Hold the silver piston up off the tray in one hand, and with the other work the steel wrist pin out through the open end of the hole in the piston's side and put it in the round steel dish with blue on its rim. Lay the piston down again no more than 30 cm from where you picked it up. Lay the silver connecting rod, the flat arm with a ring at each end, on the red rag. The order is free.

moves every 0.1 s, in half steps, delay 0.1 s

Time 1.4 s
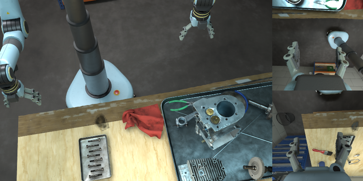C561 R374775391500600501599500516104e362744464 L556755457501600500401501485104e554702537

hold
R500502500 L500502500
R500512500e500514500 L500512500e500512500
R500526502e500528500 L500526500e502526500
R500540502e500540500 L498538502e500538500
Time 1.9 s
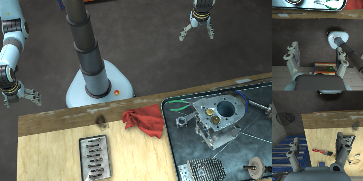C561 R374778391500600501599500516104e362746464 L556758457501600500401501485104e554705537

R500548500e500544502 L498546500e498546500
R500554500e500546502 L500554500e496552500
R500548502e500546502 L500550500e498548500
R500542502e500544500 L500544502e500542500
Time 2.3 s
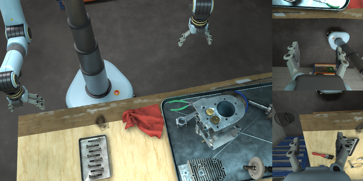C561 R374789391500600501599500516104e362756465 L556768457501600500401501485104e554715537

R500542500e500544500 L500540502e500540500
R498544500e500544500 L500542500e500542500
R498542500e500544500 L500542500e500542500
R500542500e500544500 L500542500e500542500
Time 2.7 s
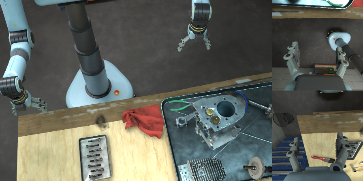C561 R374798391500600501599500516104e362765465 L556777457501600500401501485104e554724537

R500542500e500544500 L500542502e502540500
R500542502e500544500 L500542500e502542500
R500542502e500544500 L498542500e502540500
R500542500e500544500 L498542500e502540500
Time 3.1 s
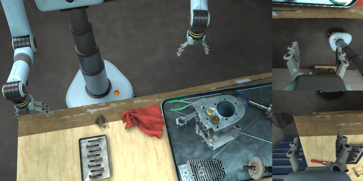C561 R374807391500600501599500516104e362774465 L556786457501600500401501485104e554733537

R500544500e500544500 L500542502e502540500
R500538500e500542498 L500538500e504534500
R500528500e500542496 L500528500e506524500
R500514500e500526496 L498514500
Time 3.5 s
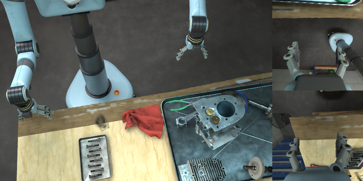C561 R374815391500600501599500516104e362783464 L556794457501600500401501485104e555740537

hold
hold
hold
hold
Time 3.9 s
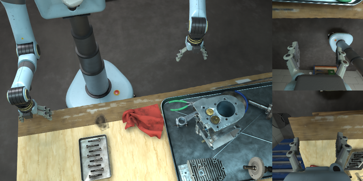C561 R374815391500600501599500516104e363784464 L556795457501600500401501485104e555740537

L502500498500500500482
L502502486496500500500
L502504466490498502500
L505506438482494502500
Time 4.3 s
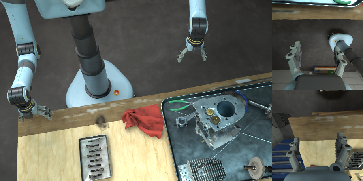C561 R374815391500600501599500516104e363784464 L556795454500600497401500484086e554745535

L509508412476490502500
L511510394474484500500
L511510386476480498500
L511510384480476496500
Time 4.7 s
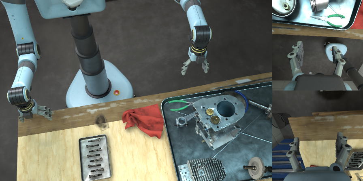C561 R374815391500600501599500516104e363784464 L559797434500598480403495474086e544761521

L513508386486472494500
L513506390492472492500
L511506400498474490500
L507504424500480490500
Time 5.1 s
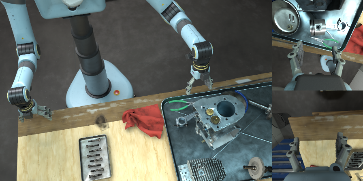C561 R374815391500600501599500516104e363784464 L562799412508597476410497457086e531767497

L503500452502486492500
L502498478
R500498502
hold
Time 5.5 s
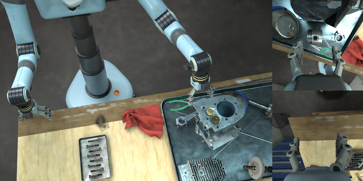C561 R374815391500600501599500516104e363784464 L562799405512597478412500452086e526766488

hold
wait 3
L502498502
hold
hold
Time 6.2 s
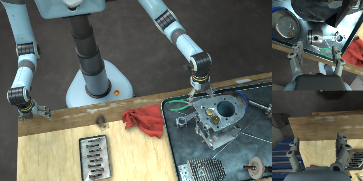C561 R374815391500600501599500516104e363784464 L563799405513597477413500452086e526766489

hold
L506510500
L514524498
L520538496
L520546494
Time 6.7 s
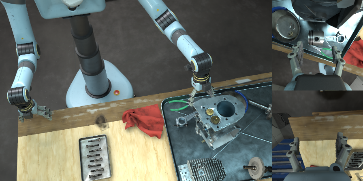C561 R374815391500600501599500516104e362784464 L565802405512597477412500452086e526766488

L514550492
L508546490
L502536492
L500524494
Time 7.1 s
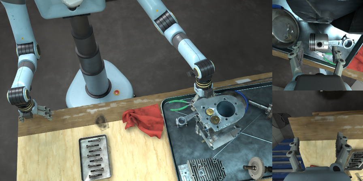C561 R374815391500600501599500516104e362784464 L568812403512597478412500452086e524766486

L500512498
hold
hold
L500498500500500500460
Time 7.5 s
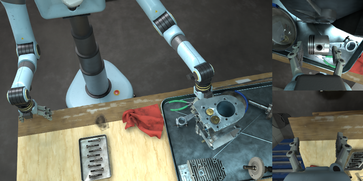C561 R374815391500600501599500516104e362784464 L568815403513597477413500452086e524766486

L500498500500500500460
L500498500500500500460
L500500502500500500460
L500500502500500500460
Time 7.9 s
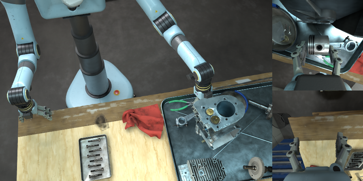C561 R374815391500600501599500516104e362784464 L568814403513597477412500452061e524766486

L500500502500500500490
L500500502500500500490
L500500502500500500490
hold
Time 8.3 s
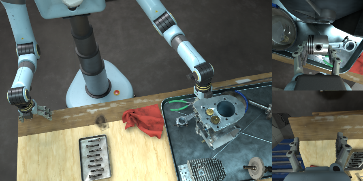C561 R374815391500600501599500516104e363784464 L568815403512597477412500452060e524766486

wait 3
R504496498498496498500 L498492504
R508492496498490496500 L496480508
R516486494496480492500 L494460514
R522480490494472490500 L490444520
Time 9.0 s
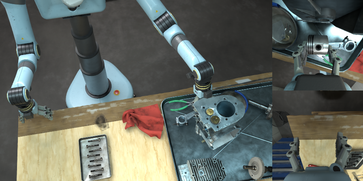C561 R376814390503600499597497523104e363784464 L567811404513597477413500451061e525767488

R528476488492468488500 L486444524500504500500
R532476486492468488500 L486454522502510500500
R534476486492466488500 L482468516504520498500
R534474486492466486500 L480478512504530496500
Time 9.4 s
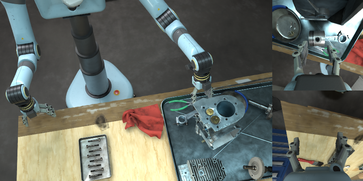C561 R383809387512599496588491546104e364782462 L564801408512597477409502458060e528767492

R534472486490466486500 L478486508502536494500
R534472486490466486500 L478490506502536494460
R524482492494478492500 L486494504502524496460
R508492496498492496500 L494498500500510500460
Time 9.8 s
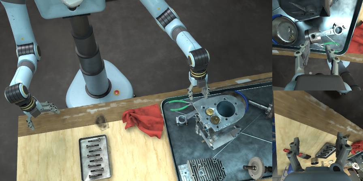C561 R389804384522597494575487565104e365780459 L560799409511596476402506480040e528769494

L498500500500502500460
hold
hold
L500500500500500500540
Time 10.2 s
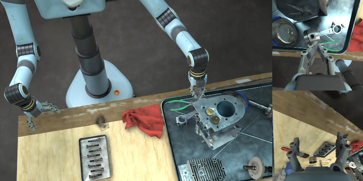C561 R389804384522597494575487565104e365780459 L560799409511596476402506481000e528769494

L502500500500496500540
L506502498500490502540
L510506496498484504540
L514508496498478504540
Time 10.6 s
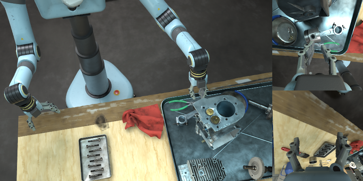C561 R389804384522597494575487565104e365780459 L561800409511597476403505474037e528768493

L516508496498476504540
L514508494498476504535
L514510494498476504500
L514512494498478504500
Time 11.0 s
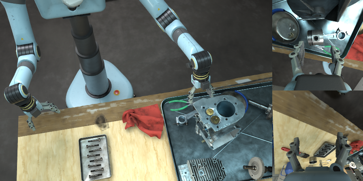C561 R389804384522597494575487565104e365780459 L564802408512597477409501458086e528767492

L512520494498482502500
L510532492500488500500
L508544490
L506546488
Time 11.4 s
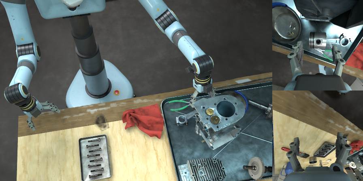C561 R389804384522597494575487565104e365780459 L567808406513597478414500450086e526767489

L504538492
L502526494
L500514498
hold
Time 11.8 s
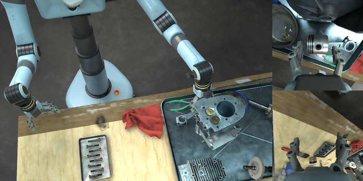C561 R389804384522597494575487565104e365780459 L567815404513597478414500450086e524768488

hold
L500498500500500500460
L500498500500500500460
L500498500500500500460
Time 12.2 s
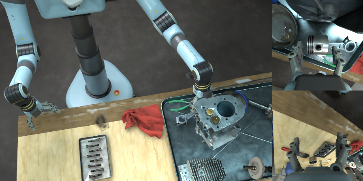C561 R389804384522597494575487565104e365780459 L567815404513597478414500450078e524767488

L500500502500500500460
L500500502500500500460
L500500502500500500490
L500500500500500500490
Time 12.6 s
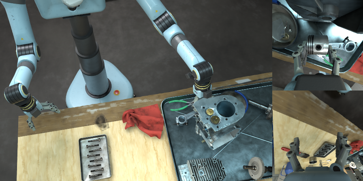C561 R389804384522597494575487565104e365780459 L567815404513597478414500450060e524768488

L500500500500500500490
hold
hold
R504496498498496498500 L498490504
R510490496498490496500 L496480510
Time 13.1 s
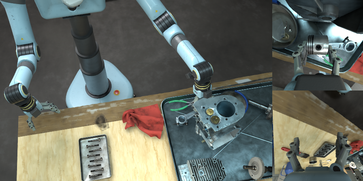C561 R390804384523597494574487565104e365780459 L567815405513597478414500450060e524768488

R518484494496482492500 L494458516
R524478492492474490500 L488446520
R530474490490470488500 L484440520500506500500
R534472488490468486500 L482444518500512500500
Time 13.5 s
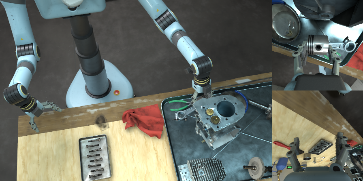C561 R395800382530595494561486578104e365778457 L565805408514597478413501451060e527768492

R534472488490468486500 L480456512500520498500
R534470490490468486500 L476470504500528496500
R534468490488468486500 L472476498502534494500
R536466490488468486500 L472480496500538494500
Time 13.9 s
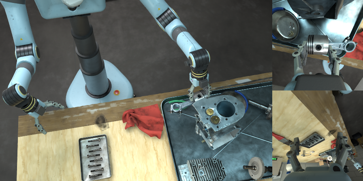C561 R402794380541591496540487591104e367775453 L560799409512596477405504468060e528769494

R536466488488468484500 L472480494500538492500
R536466490488468484500 L472482494498538492500
R536464490486468484500 L468480492498538494500
R538462490486468484500 L468480492498538494500
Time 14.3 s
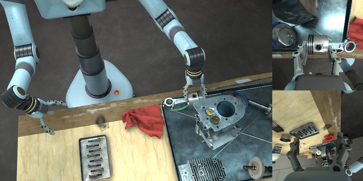C561 R410787377551586499516492598104e368770449 L554796407511596473401510495060e526770494

R540460490486470484500 L468480492496536492500
R542460493486470486500 L468482490496536492500
R542458493486470486500 L466482490494536494500
R542456493486470484500 L466480488494538494500
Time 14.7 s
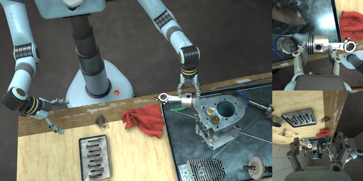C561 R419779375560580503493501600104e371765445 L548792405509594468404516521060e525771493

R544454495486470484500 L464480488494538492500
R544452495486470484500 L464480486492536492500
R546450497486470484500 L462480486490536492500
R546448499486470486500 L462480486490536492500
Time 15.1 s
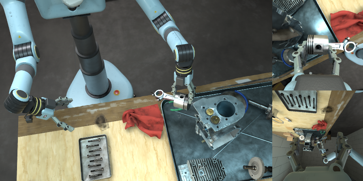C561 R428770374567573510472512595104e374756440 L540789402505592462414523545060e522773493

R546446503486468488500 L460478486490536492500
R546444505486468488500 L460478484490536494500
R542442507488468488500 L460480484488536494500
R540440510488468490500 L460478484488536492500
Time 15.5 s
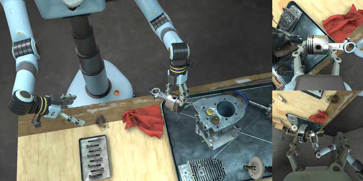C561 R438758374570568520453524585104e379745435 L532786398499589455430532564060e520774492

R536440514488470492500 L456478485486534492500
R532446516488472492500 L456478485486534492500
R522458514490478494500 L456478485486534492500
R512472510494486496500 L454478483486534494500
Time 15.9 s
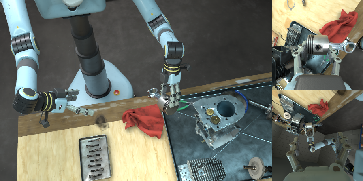C561 R445748377569566529438533571104e382733433 L524782395493585448451543576060e517776491

R504486506 L452478483484534494500
R500494502 L454476483482534494500
R498498502500500500500 L452476485482534494500
L452478485482534494500
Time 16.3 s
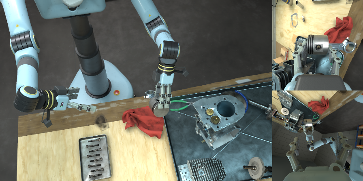C561 R445746377569566530437534569104e383732432 L514778391483579441473554580060e514777490

L452478485482534494500
L450476485480532494500
L450476487480532494500
L450478489480532494500
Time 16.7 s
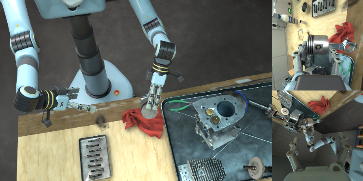C561 R445746377569566530437534569104e383732432 L504774387472572436495565576060e510778488

L450476489478532496500
L450476489478532496500
L450476489478532496500
L448478491478530496500
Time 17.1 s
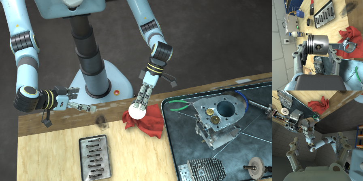C561 R445746377569566530437534569104e383732432 L493770385460564434515575564060e507779487

L448478491476530498500
R500498502 L448478493476530498500
L450476493476530498500
L450478495476530500500
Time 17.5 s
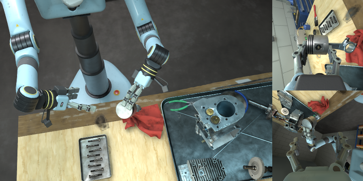C561 R445746377569566530437534569104e383732432 L482766382447554435529584546060e502780485

L450478495474528500500
L450480497474528500500
L450480499474528502500
L452480499472528502500
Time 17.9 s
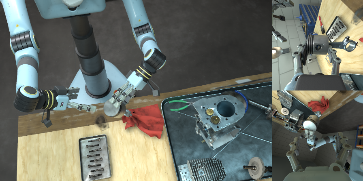C561 R445746377569566530437534569104e383732432 L472762381433542439536590523060e498780483

L454480499472526504500
L454480499472526506500
L456482501472524506500
L462482504474522506500
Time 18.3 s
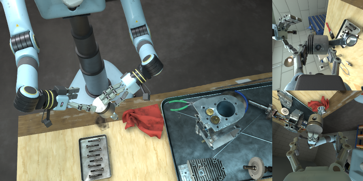C561 R445746377569566530437534569104e383732432 L462759381421529445536593497060e494780481

L472486504480516504500
L482488502486510504500
L490494502
L496496502498502502500
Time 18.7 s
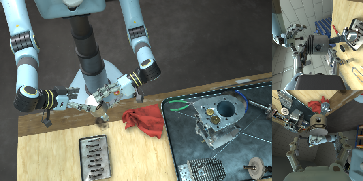C561 R445746377569566530437534569104e383732432 L458757381416521449533593484060e492780480

hold
hold
hold
hold
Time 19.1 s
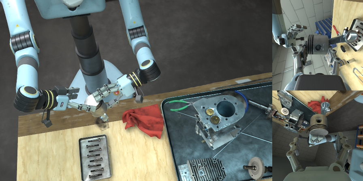C561 R445746377569566530437534569104e383732432 L458757381416521450533593484060e492780480

hold
L498496504
hold
hold
hold
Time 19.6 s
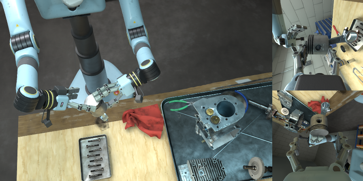C561 R445746377569566530437534569104e383732432 L458757381416522450533593484060e492780480

R500496502
hold
R502506504
R504520508498500502500
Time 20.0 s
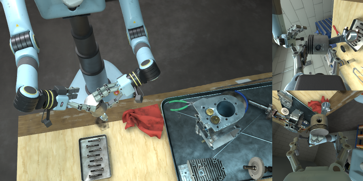C561 R445746377569566530437534569104e383732432 L458757381416522450533593484060e492780480

R510536508498500502486
R518548506
R524554504500500502500
R526554502
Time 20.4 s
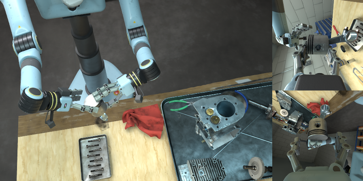C561 R448754378568567530436534569091e385736434 L458757381416522450533593484060e492780480

R522544502
R518534502
R512520500
R504508500
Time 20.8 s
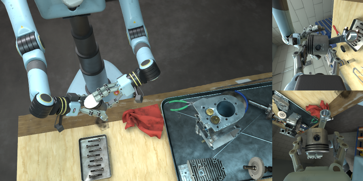C561 R453763379567568530436534569090e387737435 L458757381416522450533593484060e492780480

hold
hold
R500498502500500500460
R500498502500500500460
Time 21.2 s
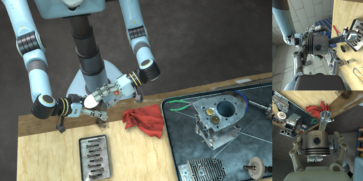C561 R453764378567568529436534569090e387737435 L457757381416522450533593484060e492780480

R500498502500500500460
R500498502500500500460
R500500502500500500460
R500500502500500500490 L500496500
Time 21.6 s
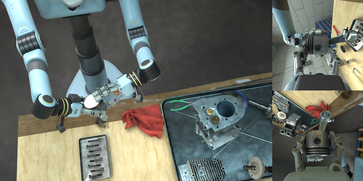C561 R453764378568568530436534569069e387736435 L458757381416522450533593485060e492780480

R500500502500502500490
R498498502498502500490
hold
R500500502
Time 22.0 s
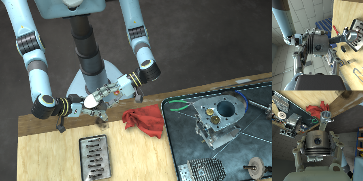C561 R453763378568568529436534569068e387737435 L457757381416521450533593484060e492780480

R500500502500500500500
hold
hold
hold
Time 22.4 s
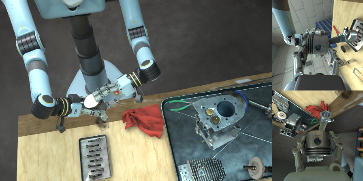C561 R453763379568567530436534569068e387737435 L457757381416521450533593484060e492780480

hold
L500498500500498500519
hold
hold
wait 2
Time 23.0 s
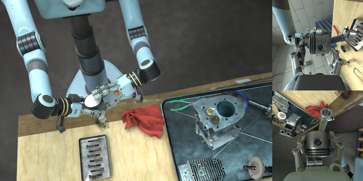C561 R453764379568568529436534569068e387737436 L458757381416521450533593484080e492780480

hold
hold
hold
L508498506
L518494514
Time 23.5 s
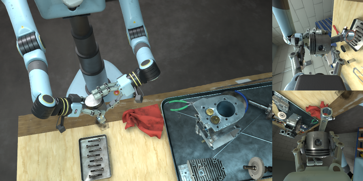C561 R453764379568568529436534569068e387737435 L458757381416521450533593484080e493780480

L530492520
L540492524502500502500
R500496502504504502500 L542496525508498506475
R500496500510510504500 L536502520512496510500
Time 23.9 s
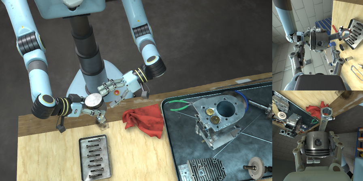C561 R453764379568568529437533570068e387737435 L466756386416521450532594487079e500780484

R500496500518518508500 L526508514516494514500
R498498502528528512500 L518514508518492516500
R498498502538538514500 L514516504518490516500
R498496502544544519500 L512518504520490514500
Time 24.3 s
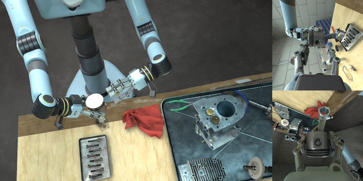C561 R453764378568568529450513586068e387737435 L470759387417518447522598500055e504781489

R498496502546546521500 L510518504520492514500
R500496502548548521500 L506518502520492514500
R500498502548548519500 L506518500518490514500
R498496502548548519500 L504518500518490514500
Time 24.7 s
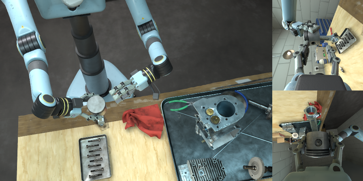C561 R453764378567568529483476596068e387737435 L472762387419517444511598515055e504783492

R498496502548548521500 L504520500520490514500
R500496502548548521500 L502518500520490514500
R500496500548548521500 L502518500520492514500
R498496500548548519500 L502516500520492514500
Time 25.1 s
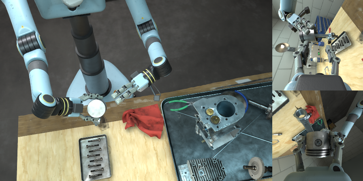C561 R453764379567568529521445581068e387737435 L473767387421517441499596529055e504785494

R498496502548550519500 L502516498518490514500
R498498502548550521500 L500516498518490514500
R500498502548548521500 L500516500520492516500
R500496500548548519500 L500516500520492516500
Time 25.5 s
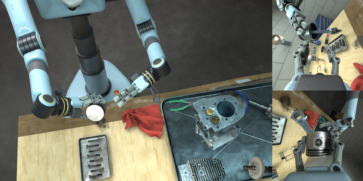C561 R453764378567568529553428545068e387737435 L473770387423516438486590541055e503786496

R500496502548548519500 L500516498518492514500
R498496502548548521500 L498512498518490514500
R498496502548548521500 L498512498518490516500
R498496502548548521500 L498512498518492516500
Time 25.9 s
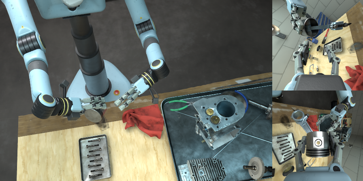C561 R453764378567568529572430497068e387737435 L473773386425516436473581551055e501787498

R498498502548548521500 L498512498520492516500
R500498500548548521500 L498510498520492516500
R500496500548548519500 L498510498518492516500
R500496502548548519500 L498510498518492516500
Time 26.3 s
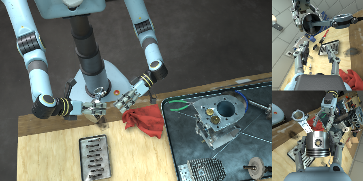C561 R453764378567568529571451450068e387737435 L473776385427516434461570560055e500788498

R498496502546546519500 L498508498518494518500
R498496502542542519500 L496506498518494518500
R498496502534534514500 L496506498518492518500
R500498502528528512500 L496506498518492516500
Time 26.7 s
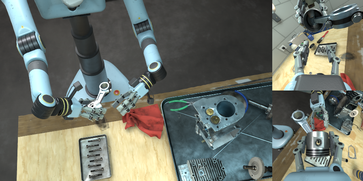C561 R453764378568568529556479420068e387737435 L472778384428515432449555566055e498789499

R500498500520520506500 L496506498518494516500
R504496498512512502500 L498504496516494518500
R510496494508510498500 L498504496516494518500
R518494490508514494500 L498504496518494518500
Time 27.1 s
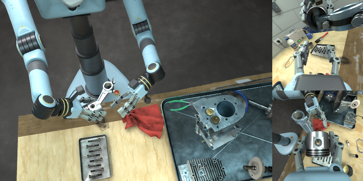C561 R454764378569566529547490412068e387736435 L472779383430515430440540569055e497789499

R522492486510520492500 L496502496518494518500
R524492482512524490500 L496500496518494518500
R522494482514522490500 L496500496518494518500
R520494484514520492500 L496500496516494518500
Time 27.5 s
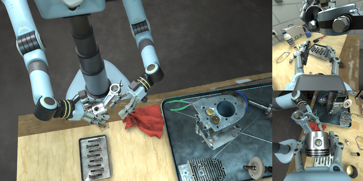C561 R459763374577560523532495406068e387736435 L471780382431514429433522570055e496790499

R516492486510518494500 L496498496516494520500
R512494492506514496500 L496498498516496518500
R506496496504508496500 L496498498512496514500
L498498498508498510500
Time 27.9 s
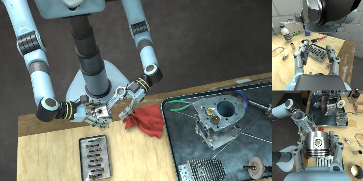C561 R462763372581556519523500403068e387736435 L470780381432513428428506569055e494790498

L498498500506498506500
hold
L500498502
hold
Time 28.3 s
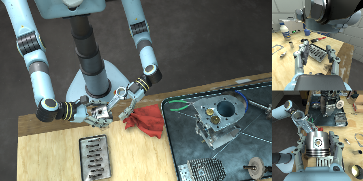C561 R462763372581556519523500403068e387736435 L470780381432513428427502569055e494790498

hold
hold
hold
R498494502
hold
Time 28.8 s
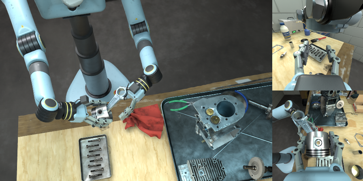C561 R462763372581556519523500403068e387736435 L470780381432513428427502569055e494790498

hold
hold
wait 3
L492498496506500506464
L482498490512498512500
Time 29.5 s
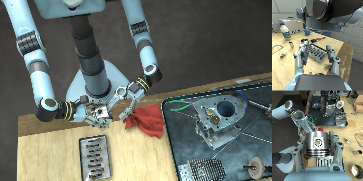C561 R462762372581556519523500403068e387736435 L470780381432513428427502569055e494790498

L472498482520494518500
L466498476526492520500
L464496476528494522500
L468494480524494520500
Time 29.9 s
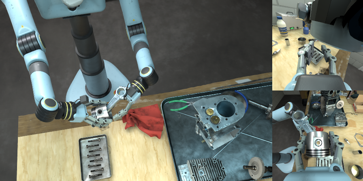C561 R462762372581556519523500403068e387736435 L464780376433515427426481565019e488789493

L480490488514496512500
L490488494506498504500
L496488498502500502500
L496490500
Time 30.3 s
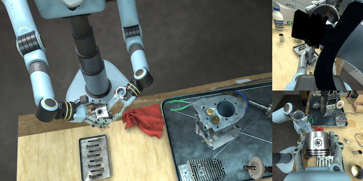C561 R462762372581556519523500403068e387736435 L461778374433516427426470561019e485788491

L498490502
L498490502
L500492500500502500500
L500494500502506500500
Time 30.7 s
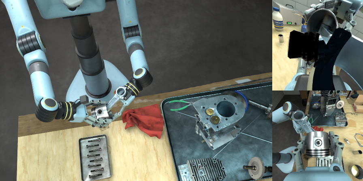C561 R462762372581556519523500403068e387736435 L460777373433516427427469561019e485788490

L500496502502514500500
L500498502504520502500
L500500502506526504500
L500498504506528502500
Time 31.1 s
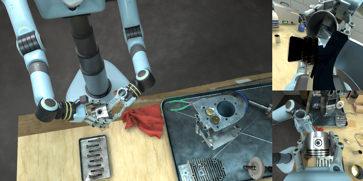C561 R462762372581556519523500403068e387736435 L460776373426517435434467567019e489784485

L500498504506528502500
L500496502506528502500
L500496502506528502500
L502498502506528502500
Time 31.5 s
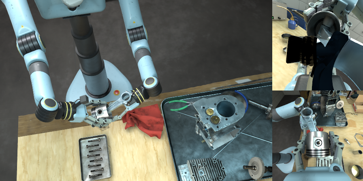C561 R462762372581556519523500403068e387736435 L461776374414517452450462578019e493777476

L502500502506528502500
L500498502506528502500
L500496502504524502500
L500496504504516500500
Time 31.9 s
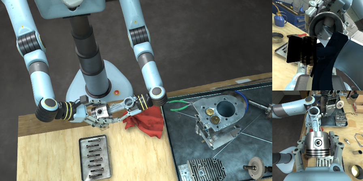C561 R462762372581556519523500403068e387736435 L461776374406516471467458585019e495765466

L500498504502508498500
hold
hold
hold
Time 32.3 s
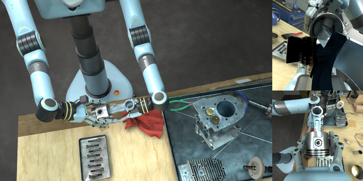C561 R462762372581556519523500403068e387736435 L461776374404516477472457586019e495763464

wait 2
L498496502
L498494500
hold
L500496502
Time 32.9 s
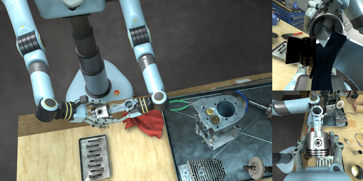C561 R462762372581556519523500403068e387736435 L461776374404516476472457586019e495763464

L500496502
hold
hold
hold
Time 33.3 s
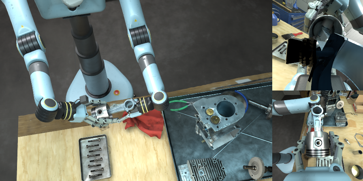C561 R462762372581556519523500403068e387736435 L461775374404516476472457586019e495763464

hold
hold
L500498502
hold
L502498502
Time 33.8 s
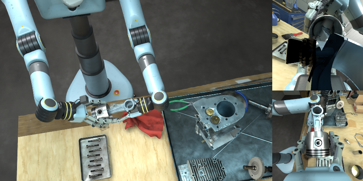C561 R462762372581556519523500403068e387736435 L461775374404516476472457586019e495763464

hold
L502498502
hold
L502496502
hold
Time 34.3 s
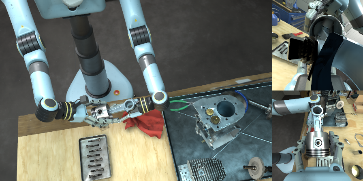C561 R462762372581556519523500403068e387736435 L462775374404516476472457586019e495763464

L500498502
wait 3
R498496504500500502500 L498496502500498500500
R496494506498500504500 L494494504498494502500
R494492508496500506500 L490492506494490504500
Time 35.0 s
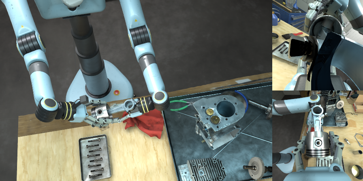C561 R462762372580556519523500403068e387737436 L462775374404516475471457585019e495765465

R490488508494500506500 L486490508492486506500
R488486510494500508500 L484488508490484506500
R488488510494500508500 L482488508492484506500
R488488512492500508500 L482486508492488508500
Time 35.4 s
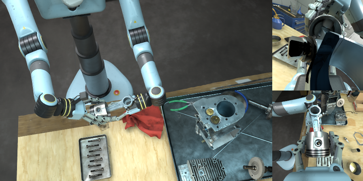C561 R460760374577561517523498403068e388741437 L459773375407511465464461585019e492774473

R488488512492500508500 L484486508492492510500
R488488510494502508500 L484486508492498510500
R490488508494502508500 L486488508494504508500
R492490506496500506490 L490492506496508506500
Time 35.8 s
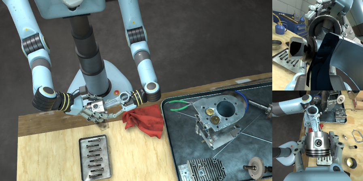C561 R457758376574566513522495403068e389745439 L455771376408503461462463585019e490777476

R494494504496500504500 L494496506498510502500
L498498504500512500500
L500500502500514500500
L500500502500514500500
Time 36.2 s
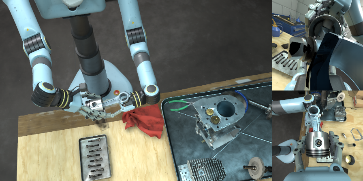C561 R456758376572568511522493403068e389745440 L454770377405500468470463588019e491773472

L500500502502514500500
L500498504502510498500
L500498504500508498500
hold
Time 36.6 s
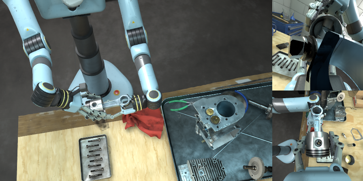C561 R456758376572568512522493403068e389745440 L454770377403500476477463590019e491769468

L500498502
R500498502
hold
L500498502
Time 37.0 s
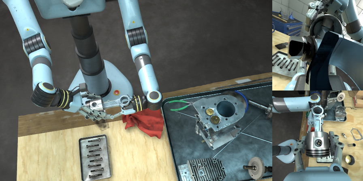C561 R456758376572568511522493403068e389745440 L454771377403500477479463590019e491768467

hold
L500498500
L500498498
L500498498
L500498498
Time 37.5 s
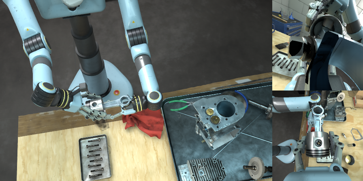C561 R457758376572568511522493403068e389745440 L455771376403500477479463590019e491768467

L500498498
hold
hold
hold
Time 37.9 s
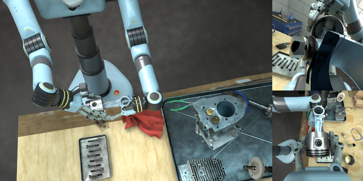C561 R457758376572568511522493403068e389745440 L455771376403500477479463590019e491767466

L500498502500500500491
hold
hold
hold
hold
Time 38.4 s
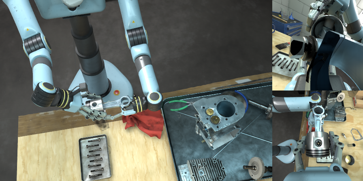C561 R457758376572568511522493403068e389745440 L455771376403500477479463590016e491767466

hold
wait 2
L500498500496500498500
L500498500490500498500
L500500498480498496490
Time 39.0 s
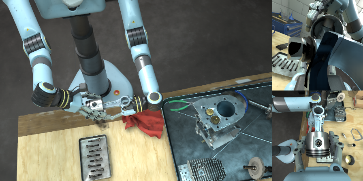C561 R457758376572568511522493403068e389745440 L455771376403500477479467592015e491767466

L500500498474498496500
L500502498470500496500
L500504498472500496500
L502508498480498498504
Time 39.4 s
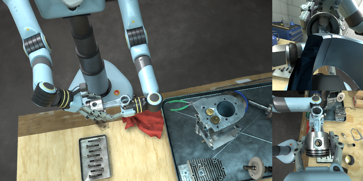C561 R457758376572568511522493403068e390745440 L454771375403498478478487597012e491766465

L502512500488498498500
L502516500492498500500
L502518502494500500500
L502522502
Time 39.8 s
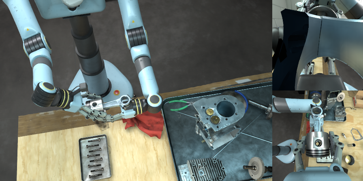C561 R457758376572568511522493403068e390745440 L455774375403497477477494597012e491765465

L504524502500500498504
R498496502 L506528500
L512532500502498496500
L526534498506496490500
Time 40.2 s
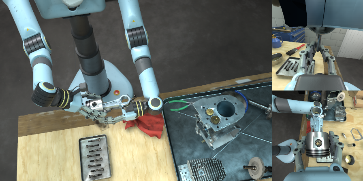C561 R456758376572568511522493403068e390745440 L456780375403498477477494597012e492763463

L542530497512496482500
L560524497516494476500
L574522499518494470500
R498498502 L586522505518494468500
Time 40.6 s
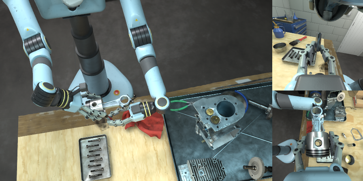C561 R456758376572568511522493403068e389745440 L468786374405516474472488595012e498761464

R498502500500500498500 L592518511518494466500
R498510496500502496500 L594518519516492466500
R496516492500502494500 L594518523516492466500
R494522488500504492500 L592520529516494468500
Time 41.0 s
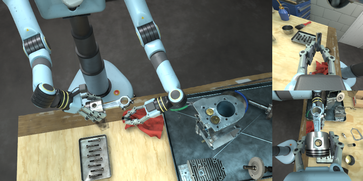C561 R456760375574567511521493403068e389747440 L488790378413542473463484591012e507760467

R494526486500506490500 L592520533516494468500
R494528486500506490500 L592520537516492466500
R494528488500506490500 L592520539516490466500
R494528488500506492500 L590518541516490466500
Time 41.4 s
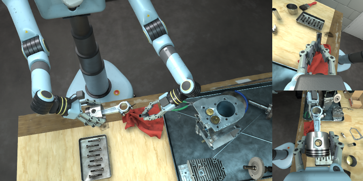C561 R455766372578562508517492402068e386750440 L507795385428564474453483587012e514761472

R494530486500506492500 L588518541516490468500
R494528484500506492500 L586516541516490468500
R494530486500506490500 L586518541516488468500
R492528486500504490500 L584516541514486468500
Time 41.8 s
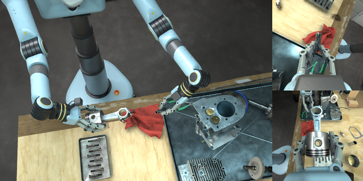C561 R454773369582557505512491401068e383752441 L525799393447582478443485581012e520761477

R492528486500504490500 L582514539514484468500
R494524486500506492500 L580514537514484468500
R496524488500506492500 L580514535514482470500
R496518492500504494500 L580512535512482470500
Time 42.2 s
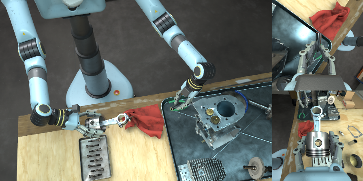C561 R453779366586552502508491401068e381753440 L543802401469593482431491571012e524762481

R496512494500502496500 L578512533510482468500
L576512531508480468500
L576510527506480468500
L576510525506478468500
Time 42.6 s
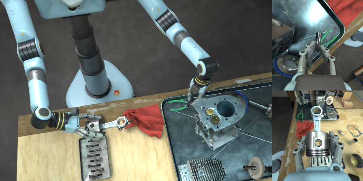C561 R453781365586550502507491401068e380753440 L559804407493599485421503561012e527763485

L576510523504478468500
L576508519502480468500
L574508517502480468500
L572508515500480466500
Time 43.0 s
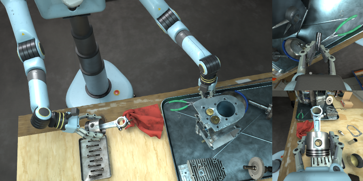C561 R453781365586550502507491401068e380753440 L575806412517598489415520548012e528763487

L572508513498482466500
L572508511498484466500
L570510507496486464500
L568510503494488462500
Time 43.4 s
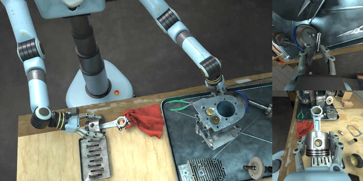C561 R453781365586550502507491401068e380753440 L591808414541591492417541538012e528764488

R498498502 L564510499494490462500
L556510495492494464500
L548508491492498468500
L536508492494500474500
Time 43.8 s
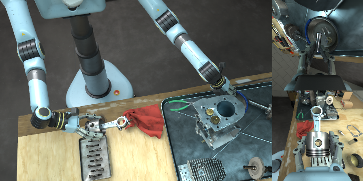C561 R453781365586550502507491401068e380753440 L603810413563577491428562531012e526765487

L522504492496500482500
hold
L500500498
hold
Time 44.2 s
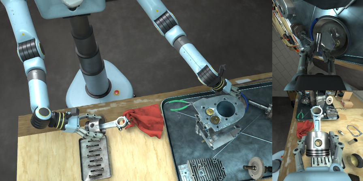C561 R453781365586550502507491401068e380753440 L606810412569572490433568530012e525765486

hold
L504506500
L510516498
L518528494
L522534492
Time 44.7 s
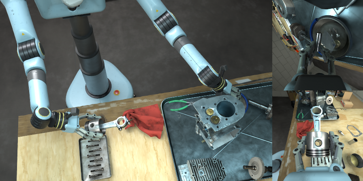C561 R453781365586550502507491401068e380753440 L608813412568572490433568531012e525762483

L518534494
L512530496
L504520498
L500510500
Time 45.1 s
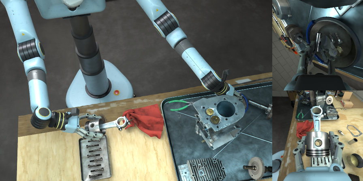C561 R453781365586550502507491401068e380753440 L612820411568572490433568530012e525755475

L498504500
L498500500500500498511
hold
L500498502500500500500
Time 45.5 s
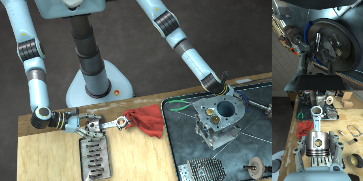C561 R453781365586550502507491401068e380753440 L611821410569572490433568530018e524754475

L500500504
hold
hold
hold
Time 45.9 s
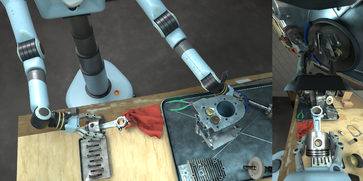C561 R453781365586550502507491401068e380753440 L612821411569572490433568530022e524754475

hold
hold
hold
L498496502
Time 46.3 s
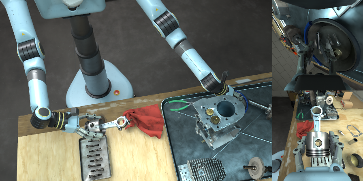C561 R453781365586550502507491401068e380753440 L612821411569572490433568530022e524754475

L496494502
L492488502
L486482504
L482468506
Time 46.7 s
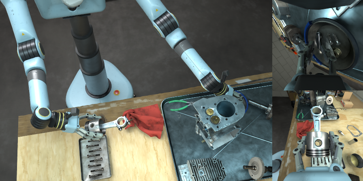C561 R453781365586550502507491401068e380753440 L610819411569572490433568530023e524759479

L484458506
L484450506502498502500
L480448508506496508500
L474458514514494514500
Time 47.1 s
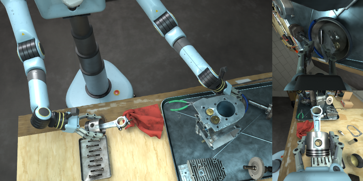C561 R453781365586550502507491401068e380753440 L606811412568573491432567531023e525764484

L468472520520492518500
L458484521524492522500
L450488523526492526500
L440492521528496528500
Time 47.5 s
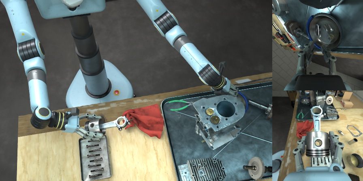C561 R453781365586550502507491401068e380753440 L599806415557582505423552535023e524760480

L432492519530498526519
L422496513530502524500
L414500509530506524500
L406506501528512522500
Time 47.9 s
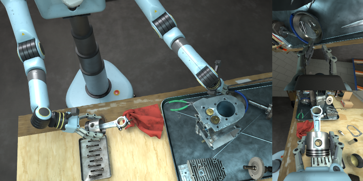C561 R453781365586550502507491401068e380753440 L585805418542588522415530543040e520758475

L400512491526516520500
L396514477520522520500
L394514465514526520500
L397508455508526520500
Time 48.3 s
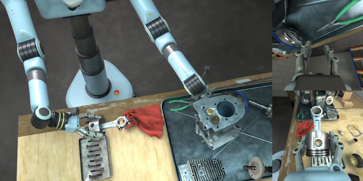C561 R453781365586550502507491401068e380753440 L564808415533589531419510558042e511760469

L399504447502526522500
L403492441496526524500
L407484439492526526500
L411472437490526526500
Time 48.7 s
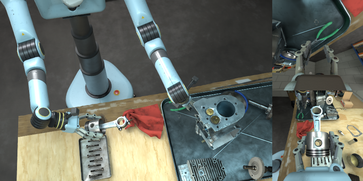C561 R453781365586550502507491401068e380753440 L544808403524594526431498572042e502757463

L413464437488526526500
L415454437488524528500
L417446441486524528500
L421438445486524528500
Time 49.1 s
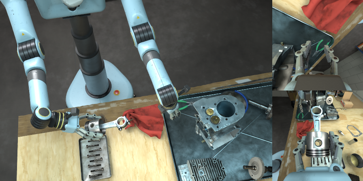C561 R453781365586550502507491401068e380753440 L525801390509598515446492584042e497750457

L423432449486524528500
L427424451486522528500
L429420455486522528500
L430416461486522526500
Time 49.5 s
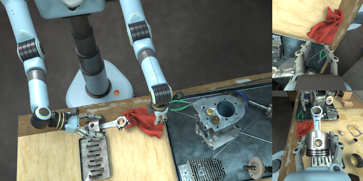C561 R453781365586550502507491401068e380753440 L510787379492600505463493593042e494740452

L432412467486522526500
L434408471486522524500
L436408475488522524500
L434422481490520518500
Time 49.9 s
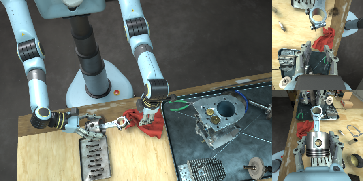C561 R453781365586550502507491401068e380753440 L495769371475597498480497598042e492729448

L432442485492516510500
L428476487494510498500
L424500489498504488500
L424520493500500482500
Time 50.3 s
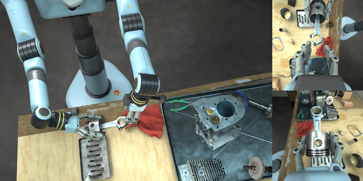C561 R453781365586550502507491401068e380753440 L481760368471596496490501599042e484725446

L428522495500500482500
L446518497500500486500
L466510500500500490500
L484504500500500494500
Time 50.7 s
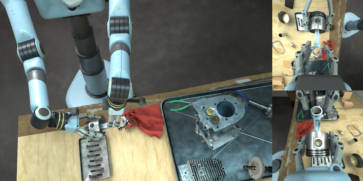C561 R453781365586550502507491401068e380753440 L468764366482598497490502600042e474726446

L494502502
hold
hold
L502508500
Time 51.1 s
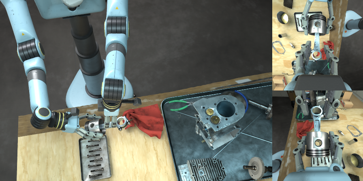C561 R453781365586550502507491401068e380753440 L467765366484599497490502600042e473726446

L502518500
L502532498
L500540496500498502500
L496542498
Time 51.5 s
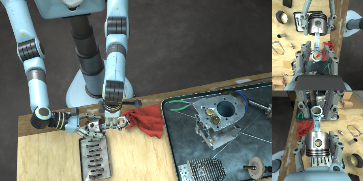C561 R453781365586550502507491401068e380753440 L467770366484599497490501600042e474727446

L494536500
L494528500
L496518502
L498508502
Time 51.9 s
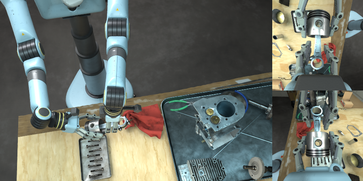C561 R453781365586550502507491401068e380753440 L466777365483599497490501599042e473729446

hold
hold
L500498502500500500460
L500498502500500500460
L500498502500500500460
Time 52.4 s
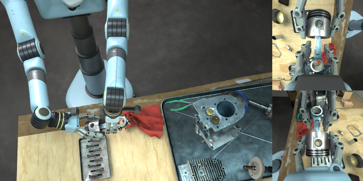C561 R453781365586550502507491401068e380753440 L466778365483599497490501599039e473730446

L500498502500500500465
hold
hold
hold
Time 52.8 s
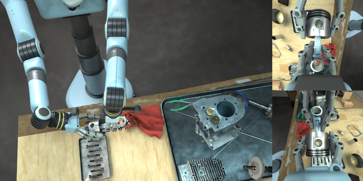C561 R453781365586550502507491401068e380753440 L466778365483599497490501599021e473729446

hold
L500498500500500498500
L500496500500500494500
L502494502500500492500
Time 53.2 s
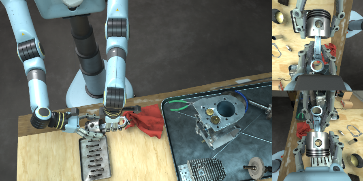C561 R453781365587550502507491401068e380753440 L466778365484599497490501599021e473728446

L506490502500500490500
L514488504500500492500
L524486504500500494500
L532486504
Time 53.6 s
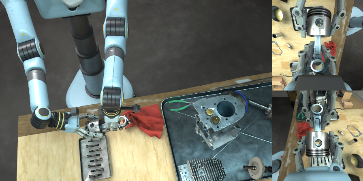C561 R453781365587550502507491401068e380753440 L468776366490599497490501599021e473729446

L540484504
L546486507500496500500
L548490507500492502500
L544502511500484504500
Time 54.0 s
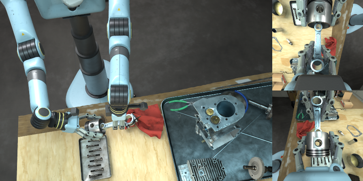C561 R453781365587550502507491401068e380753440 L477773366490599497488501599021e478730447

L538514510500476506500
L532526512498470506500
L526530512498466506500
L524534514498464506500
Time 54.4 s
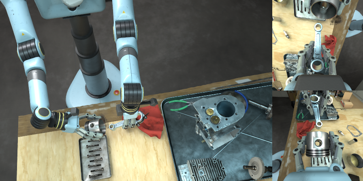C561 R453781365587550502507491401068e380753440 L484777368487599494470502595021e482739449

L522534514498462504500
L524534516496462504500
L522532516496462504500
L522532518496462502500
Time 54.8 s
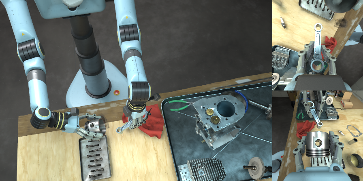C561 R453781365587550502507491401068e380753440 L489785371486598488446503584021e485751455

L522534520496464502500
L522534522494464502500
L522532522494462502500
L522532524494462502500
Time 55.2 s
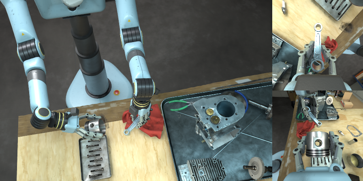C561 R453781365587550502507491401068e380753440 L494792375488597480425505566021e487762462

L522532526494464504500
L522532526492464504500
L522530526492464504500
L524530528492464504500
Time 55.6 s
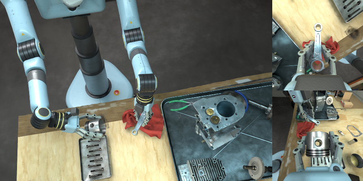C561 R453781365587550502507491401068e380753440 L498799380492596472410505544021e488772471

L524530530492464504500
L524532530492464506500
L524534530492464506500
L524532528492466506500
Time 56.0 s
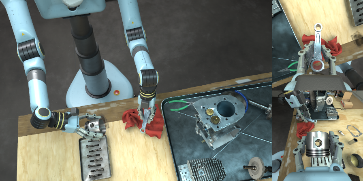C561 R453781365587550502507491401068e380753440 L503805386497594465402504518021e491781481

L522530526492468506500
L518522522494476506500
L512516516496484504500
L506506508
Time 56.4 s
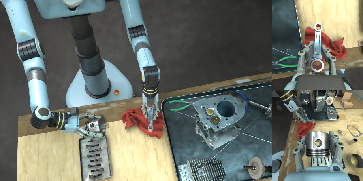C561 R453781365587550502507491401068e380753440 L508811391501592460400500498021e493785488

hold
L500498500500500500500
hold
L500500502
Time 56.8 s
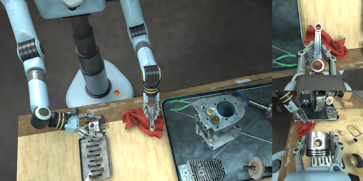C561 R453781365587550502507491401068e380753440 L508812391501591459400500496021e493785489

L500510502
L500524502
L500538502
L498544502
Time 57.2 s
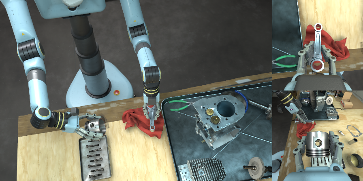C561 R453781365587550502507491401068e380753440 L508816391501591459400500496021e492786490

L498538502
L498524502
L500510502
L500504500500500500517
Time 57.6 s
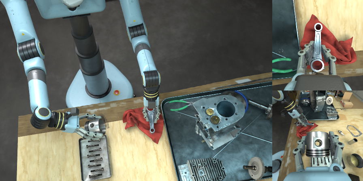C561 R453781365587550502507491401068e380753440 L508823391501591459400500496021e492787491

hold
hold
hold
hold
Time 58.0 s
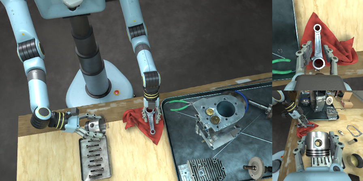C561 R453781365587550502507491401068e380753440 L508823391501591459400500496038e492787491

hold
R500498500488494500500 L500488502
R500498502474486500500 L498476502
R500498502458476499500 L498458502498500500500
R498496502444468499500 L496446502498500502500
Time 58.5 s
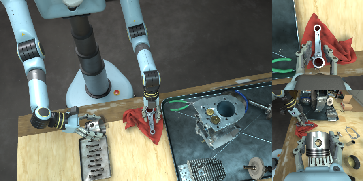C561 R453781365587550501514479403068e380753440 L508820391501591459400500496038e492787491

R498496500430460499500 L488442504496502506500
R500498500422456501500 L478448504492504510500
R500498502418452501500 L466458506486506514500
R500498502416452499500 L456466507482506518540
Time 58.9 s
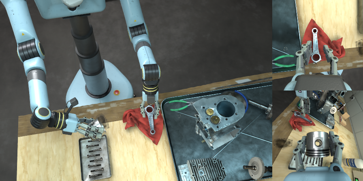C561 R453781365586550501538436434068e380753440 L505809392496589455400495498038e493787491

R498498502418452499500 L452470507478506520540
R498498502418452499500 L454472505476506520540
R500496500416452501500 L456474503476506518533
R500498500416452499500 L458474503476506518500
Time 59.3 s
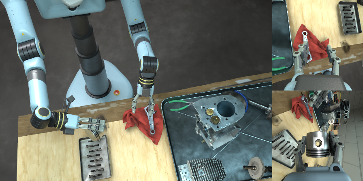C561 R453781365587550502550413497068e380753440 L495803393483580442402482504071e493790499

R500498502416452499500 L458474505476504518500
R498498502416454499500 L460474506476502520500
R500498502416454499500 L458474505476500520500
R500498500418452499500 L460474506476500522500
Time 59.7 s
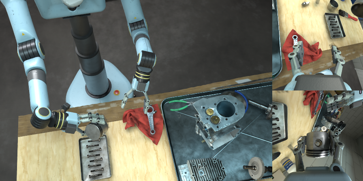C561 R453781365587550501539432562068e380754440 L486798394472566430405471510084e492793507

R500498500418452501500 L462474508478500522500
R498498500416452501500 L464474508480500524500
R500498502416452499500 L464474510482500526500
R500498502418452497500 L466476510484500526500
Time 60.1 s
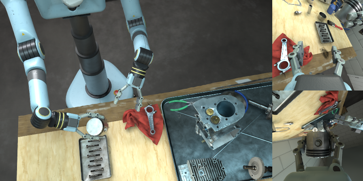C561 R453781365586551501509481598068e380753440 L478793395464549421410458515084e489796514

R500498500426458499500 L468476510486500526500
R498496500434464499500 L468476510488498528500
R500496502448470499500 L470478510488498530500
R500498502460476500500 L472478512490500530500
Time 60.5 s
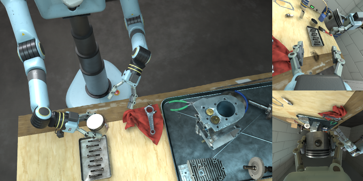C561 R453781365586550501480532593068e380754440 L471788397457533416420444519084e486797519

R498498508476482500500 L474480510492500528500
R498500516490484502500 L476480510494500530500
R496500528496478504500 L476480510496500530500
R496498540498470504500 L478482510496502530500
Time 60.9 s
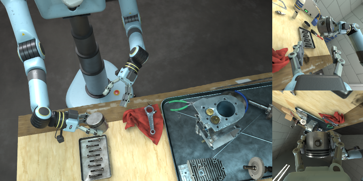C561 R453781367586551505468545583068e380752440 L466784398451519415433429522084e483798522

R493500548498466504500 L480484510498502530500
R491502552498464504500 L480484508498502530500
R491500550498464502500 L482482508498502530500
R491500548498466502500 L484484508500504526500
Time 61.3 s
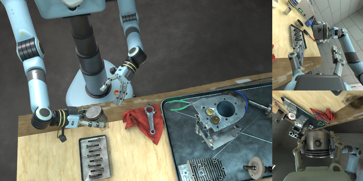C561 R451782377581554524448546572068e381749438 L462780400448506415450417524084e479798525

R494500538500474502500 L488490506500504520500
R496500526500482500500 L492492504500502514500
R498498514
hold
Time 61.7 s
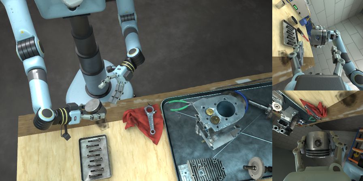C561 R450782383576554537437547562068e382747437 L459779401446499416462411525084e478799525

hold
hold
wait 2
R500500500
hold
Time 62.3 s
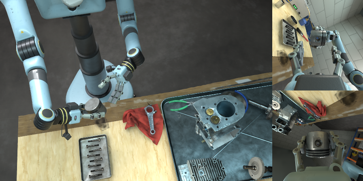C561 R450782383576554537436547562068e382747437 L459778401446499416462411525084e478799525

R500500500
hold
hold
L496498492500502500500
L490494480502502498500
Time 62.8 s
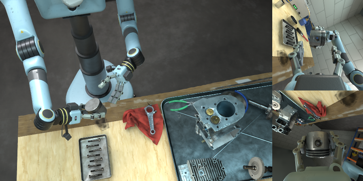C561 R450782383576554537436547562068e382747437 L459778401446499416462411525084e478798524

L484492468502504496500
R498498500500498500500 L480494460504504494500
L477496458
L474498462
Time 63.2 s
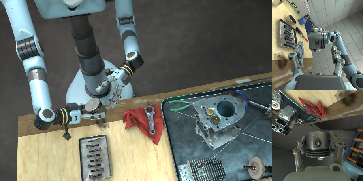C561 R450782383575554538436547561068e382745437 L456777393444502417461411524084e474797515

R500498502 L478500472
L486498482
L494498492
L498498498
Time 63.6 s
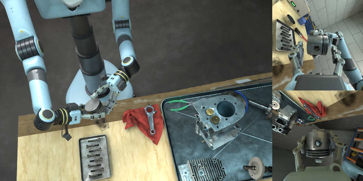C561 R450782383575554538436547561068e382745437 L452777388444502417460411524084e471796511

hold
L500500502500500500460
L500498502500500500460
L500498502500500500460
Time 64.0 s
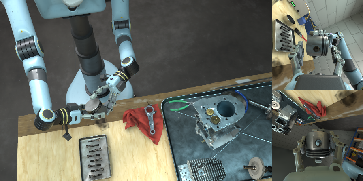C561 R450782383575554538436547561068e382745437 L452777388444503417460411524075e471796511

L500498502500500500460
L500498502500500500460
L498498502500500500490
L498498502498500500490
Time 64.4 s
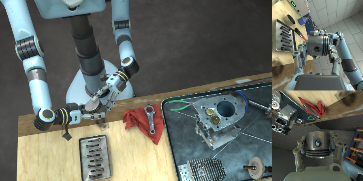C561 R450782383575554538436547561068e382745437 L452778388444503417460411524061e471796511

L498496502498502500490
hold
L500496502
hold
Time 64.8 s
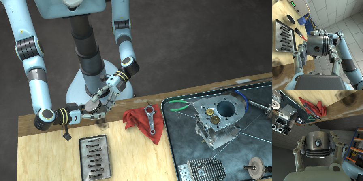C561 R450782383575554538436547561068e382746437 L452778387444503417460412524060e471796510

L498498502500500500500
hold
hold
hold
R502500502500502502535
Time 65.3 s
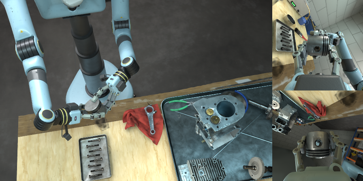C561 R450782383575554538436547561068e382745437 L452778387444503417460411524060e471796511

hold
hold
R500500500498500500500
hold
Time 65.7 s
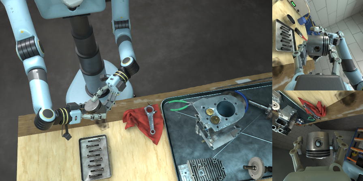C561 R451782383575554537436546561101e382746437 L452778388444503417460412524060e471796510

hold
R498496502
R496496502
R490488500 L504500504
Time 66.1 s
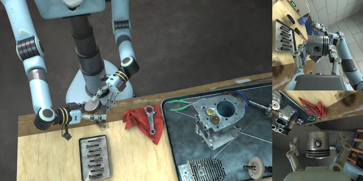C561 R450782383575554537436547561104e382747437 L452778388444503417460412524060e471796510

R482478500 L512504506
R474466498 L524514512
R468460498 L538522518
R468460498 L552528519502500498500
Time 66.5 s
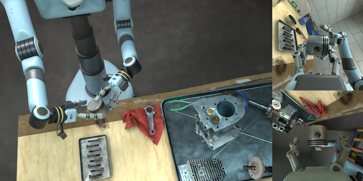C561 R445776383575555537436547561104e380749438 L457780390444503417460412524060e476797513

R476468500 L566530515508502494500
R486482502 L578526503516504488500
L588520493522506482500
L592516491526504478500
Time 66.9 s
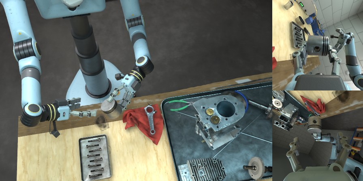C561 R442772382575555537436547561104e378750437 L472786391442516420454413516060e494795513

R500498500 L594516495528502476500
L594516501528500474500
L592516505528500474500
L592516509528500474500
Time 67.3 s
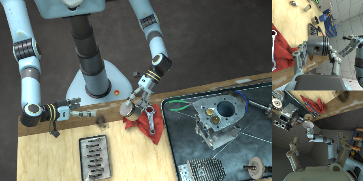C561 R442772382575554537436547561104e378749437 L492790391446542427439421499060e510787508

L590518515528498474500
L588518519528496474500
L588518523528496474500
L588518527528498474500
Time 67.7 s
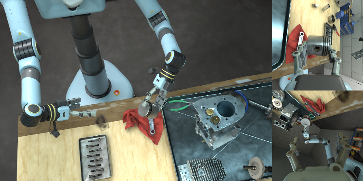C561 R442772382575554537436547561104e378749437 L511794394457565437426435483060e520780505

L588520529528498474500
L588522531528496474500
L588522529528494474500
L588522527526494474500
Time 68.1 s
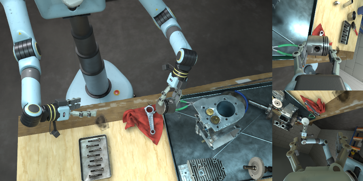C561 R442772382575554537436547561104e378749437 L530798401472583452417454469060e526774501

L590524527526494474500
L590524521524492472500
L592524515524490470500
L588522507520490470500
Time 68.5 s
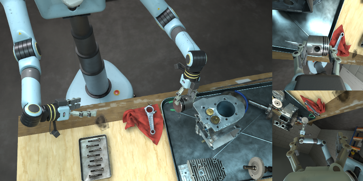C561 R442772382575554537436547561104e378749437 L550803405492594467412478457060e527770496

L584520499516490470500
L570516495512492472500
L548510495508494480500
L526504496504496488500
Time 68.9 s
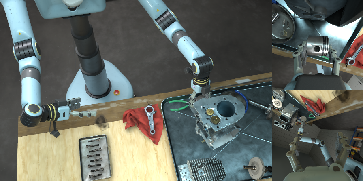C561 R442772382575554537436547561104e378749437 L565807405510597477413497450060e526767489

L508500498500498494500
hold
hold
L498498500
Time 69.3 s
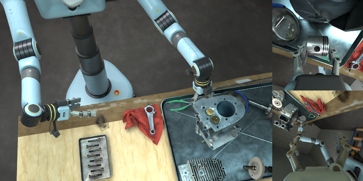C561 R442772382575554537436547561104e378749437 L566807405513597478414500450060e525767488

hold
hold
L498496498
hold
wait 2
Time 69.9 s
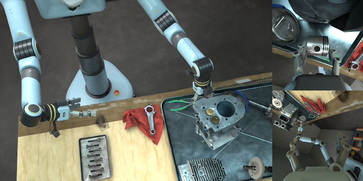C561 R442772382575554537436547561104e378749437 L566807404513597478414500450060e525767488

L500508502
L500520500502498500500
L500530500
L500532498502498500500
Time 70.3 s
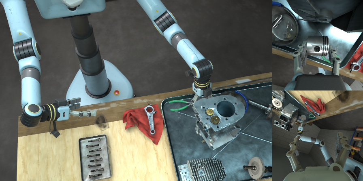C561 R442772382575554537436547561104e378749437 L566811404513597479414500449060e524767487

L500526500
L500514500
hold
L500498502500500498523
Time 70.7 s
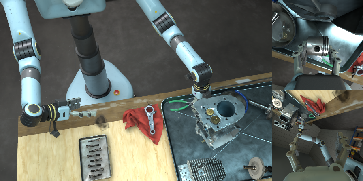C561 R442772382575554537436547561104e378749437 L566815404513597480414500449060e523767486

L500498502
L498498502500500500500
hold
hold
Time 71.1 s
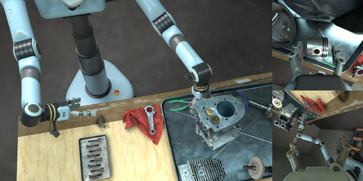C561 R442772382575554537436547561104e378749437 L566815404513597480414501449084e523767486

hold
hold
hold
L500500500
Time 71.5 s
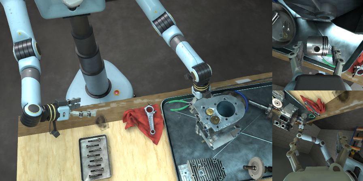C561 R442772382575554537436547561104e378749437 L566815404513597480414501449084e523767486

hold
L498494502
L498484504
L496466510
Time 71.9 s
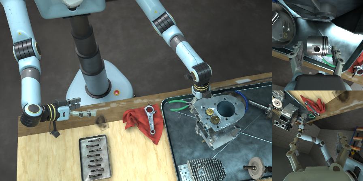C561 R442772382575554537436547561104e378749437 L566814404513597480414501449084e523768487

L492448516
L486434528
L480424540
L473420548
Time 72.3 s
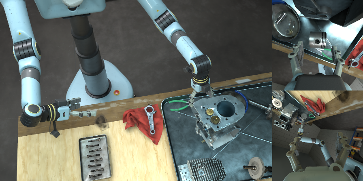C561 R442772382575554537436547561104e378749437 L563801409514597479414501449084e527768492

L471420552
L473432548
L480450536
L488470522
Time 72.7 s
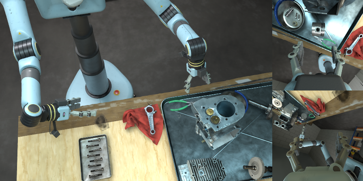C561 R442771382575554537436547561104e378749437 L557787418514597479414501449084e533767500

hold
hold
hold
hold
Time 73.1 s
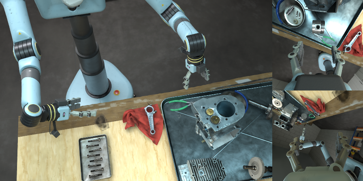C561 R442772382575554537436547561104e378749437 L557786419513597480414501449084e534767500

hold
hold
hold
hold
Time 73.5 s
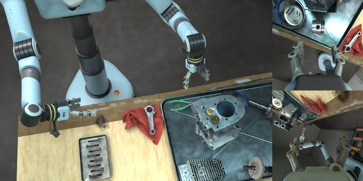C561 R442772382575554537436547561104e378749437 L557786419513597480414501449084e534766500

hold
hold
hold
hold
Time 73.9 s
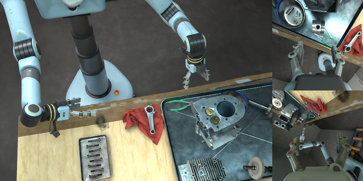C561 R442772382575554537436547561104e378749437 L557786419513597480414501449084e534766500

done
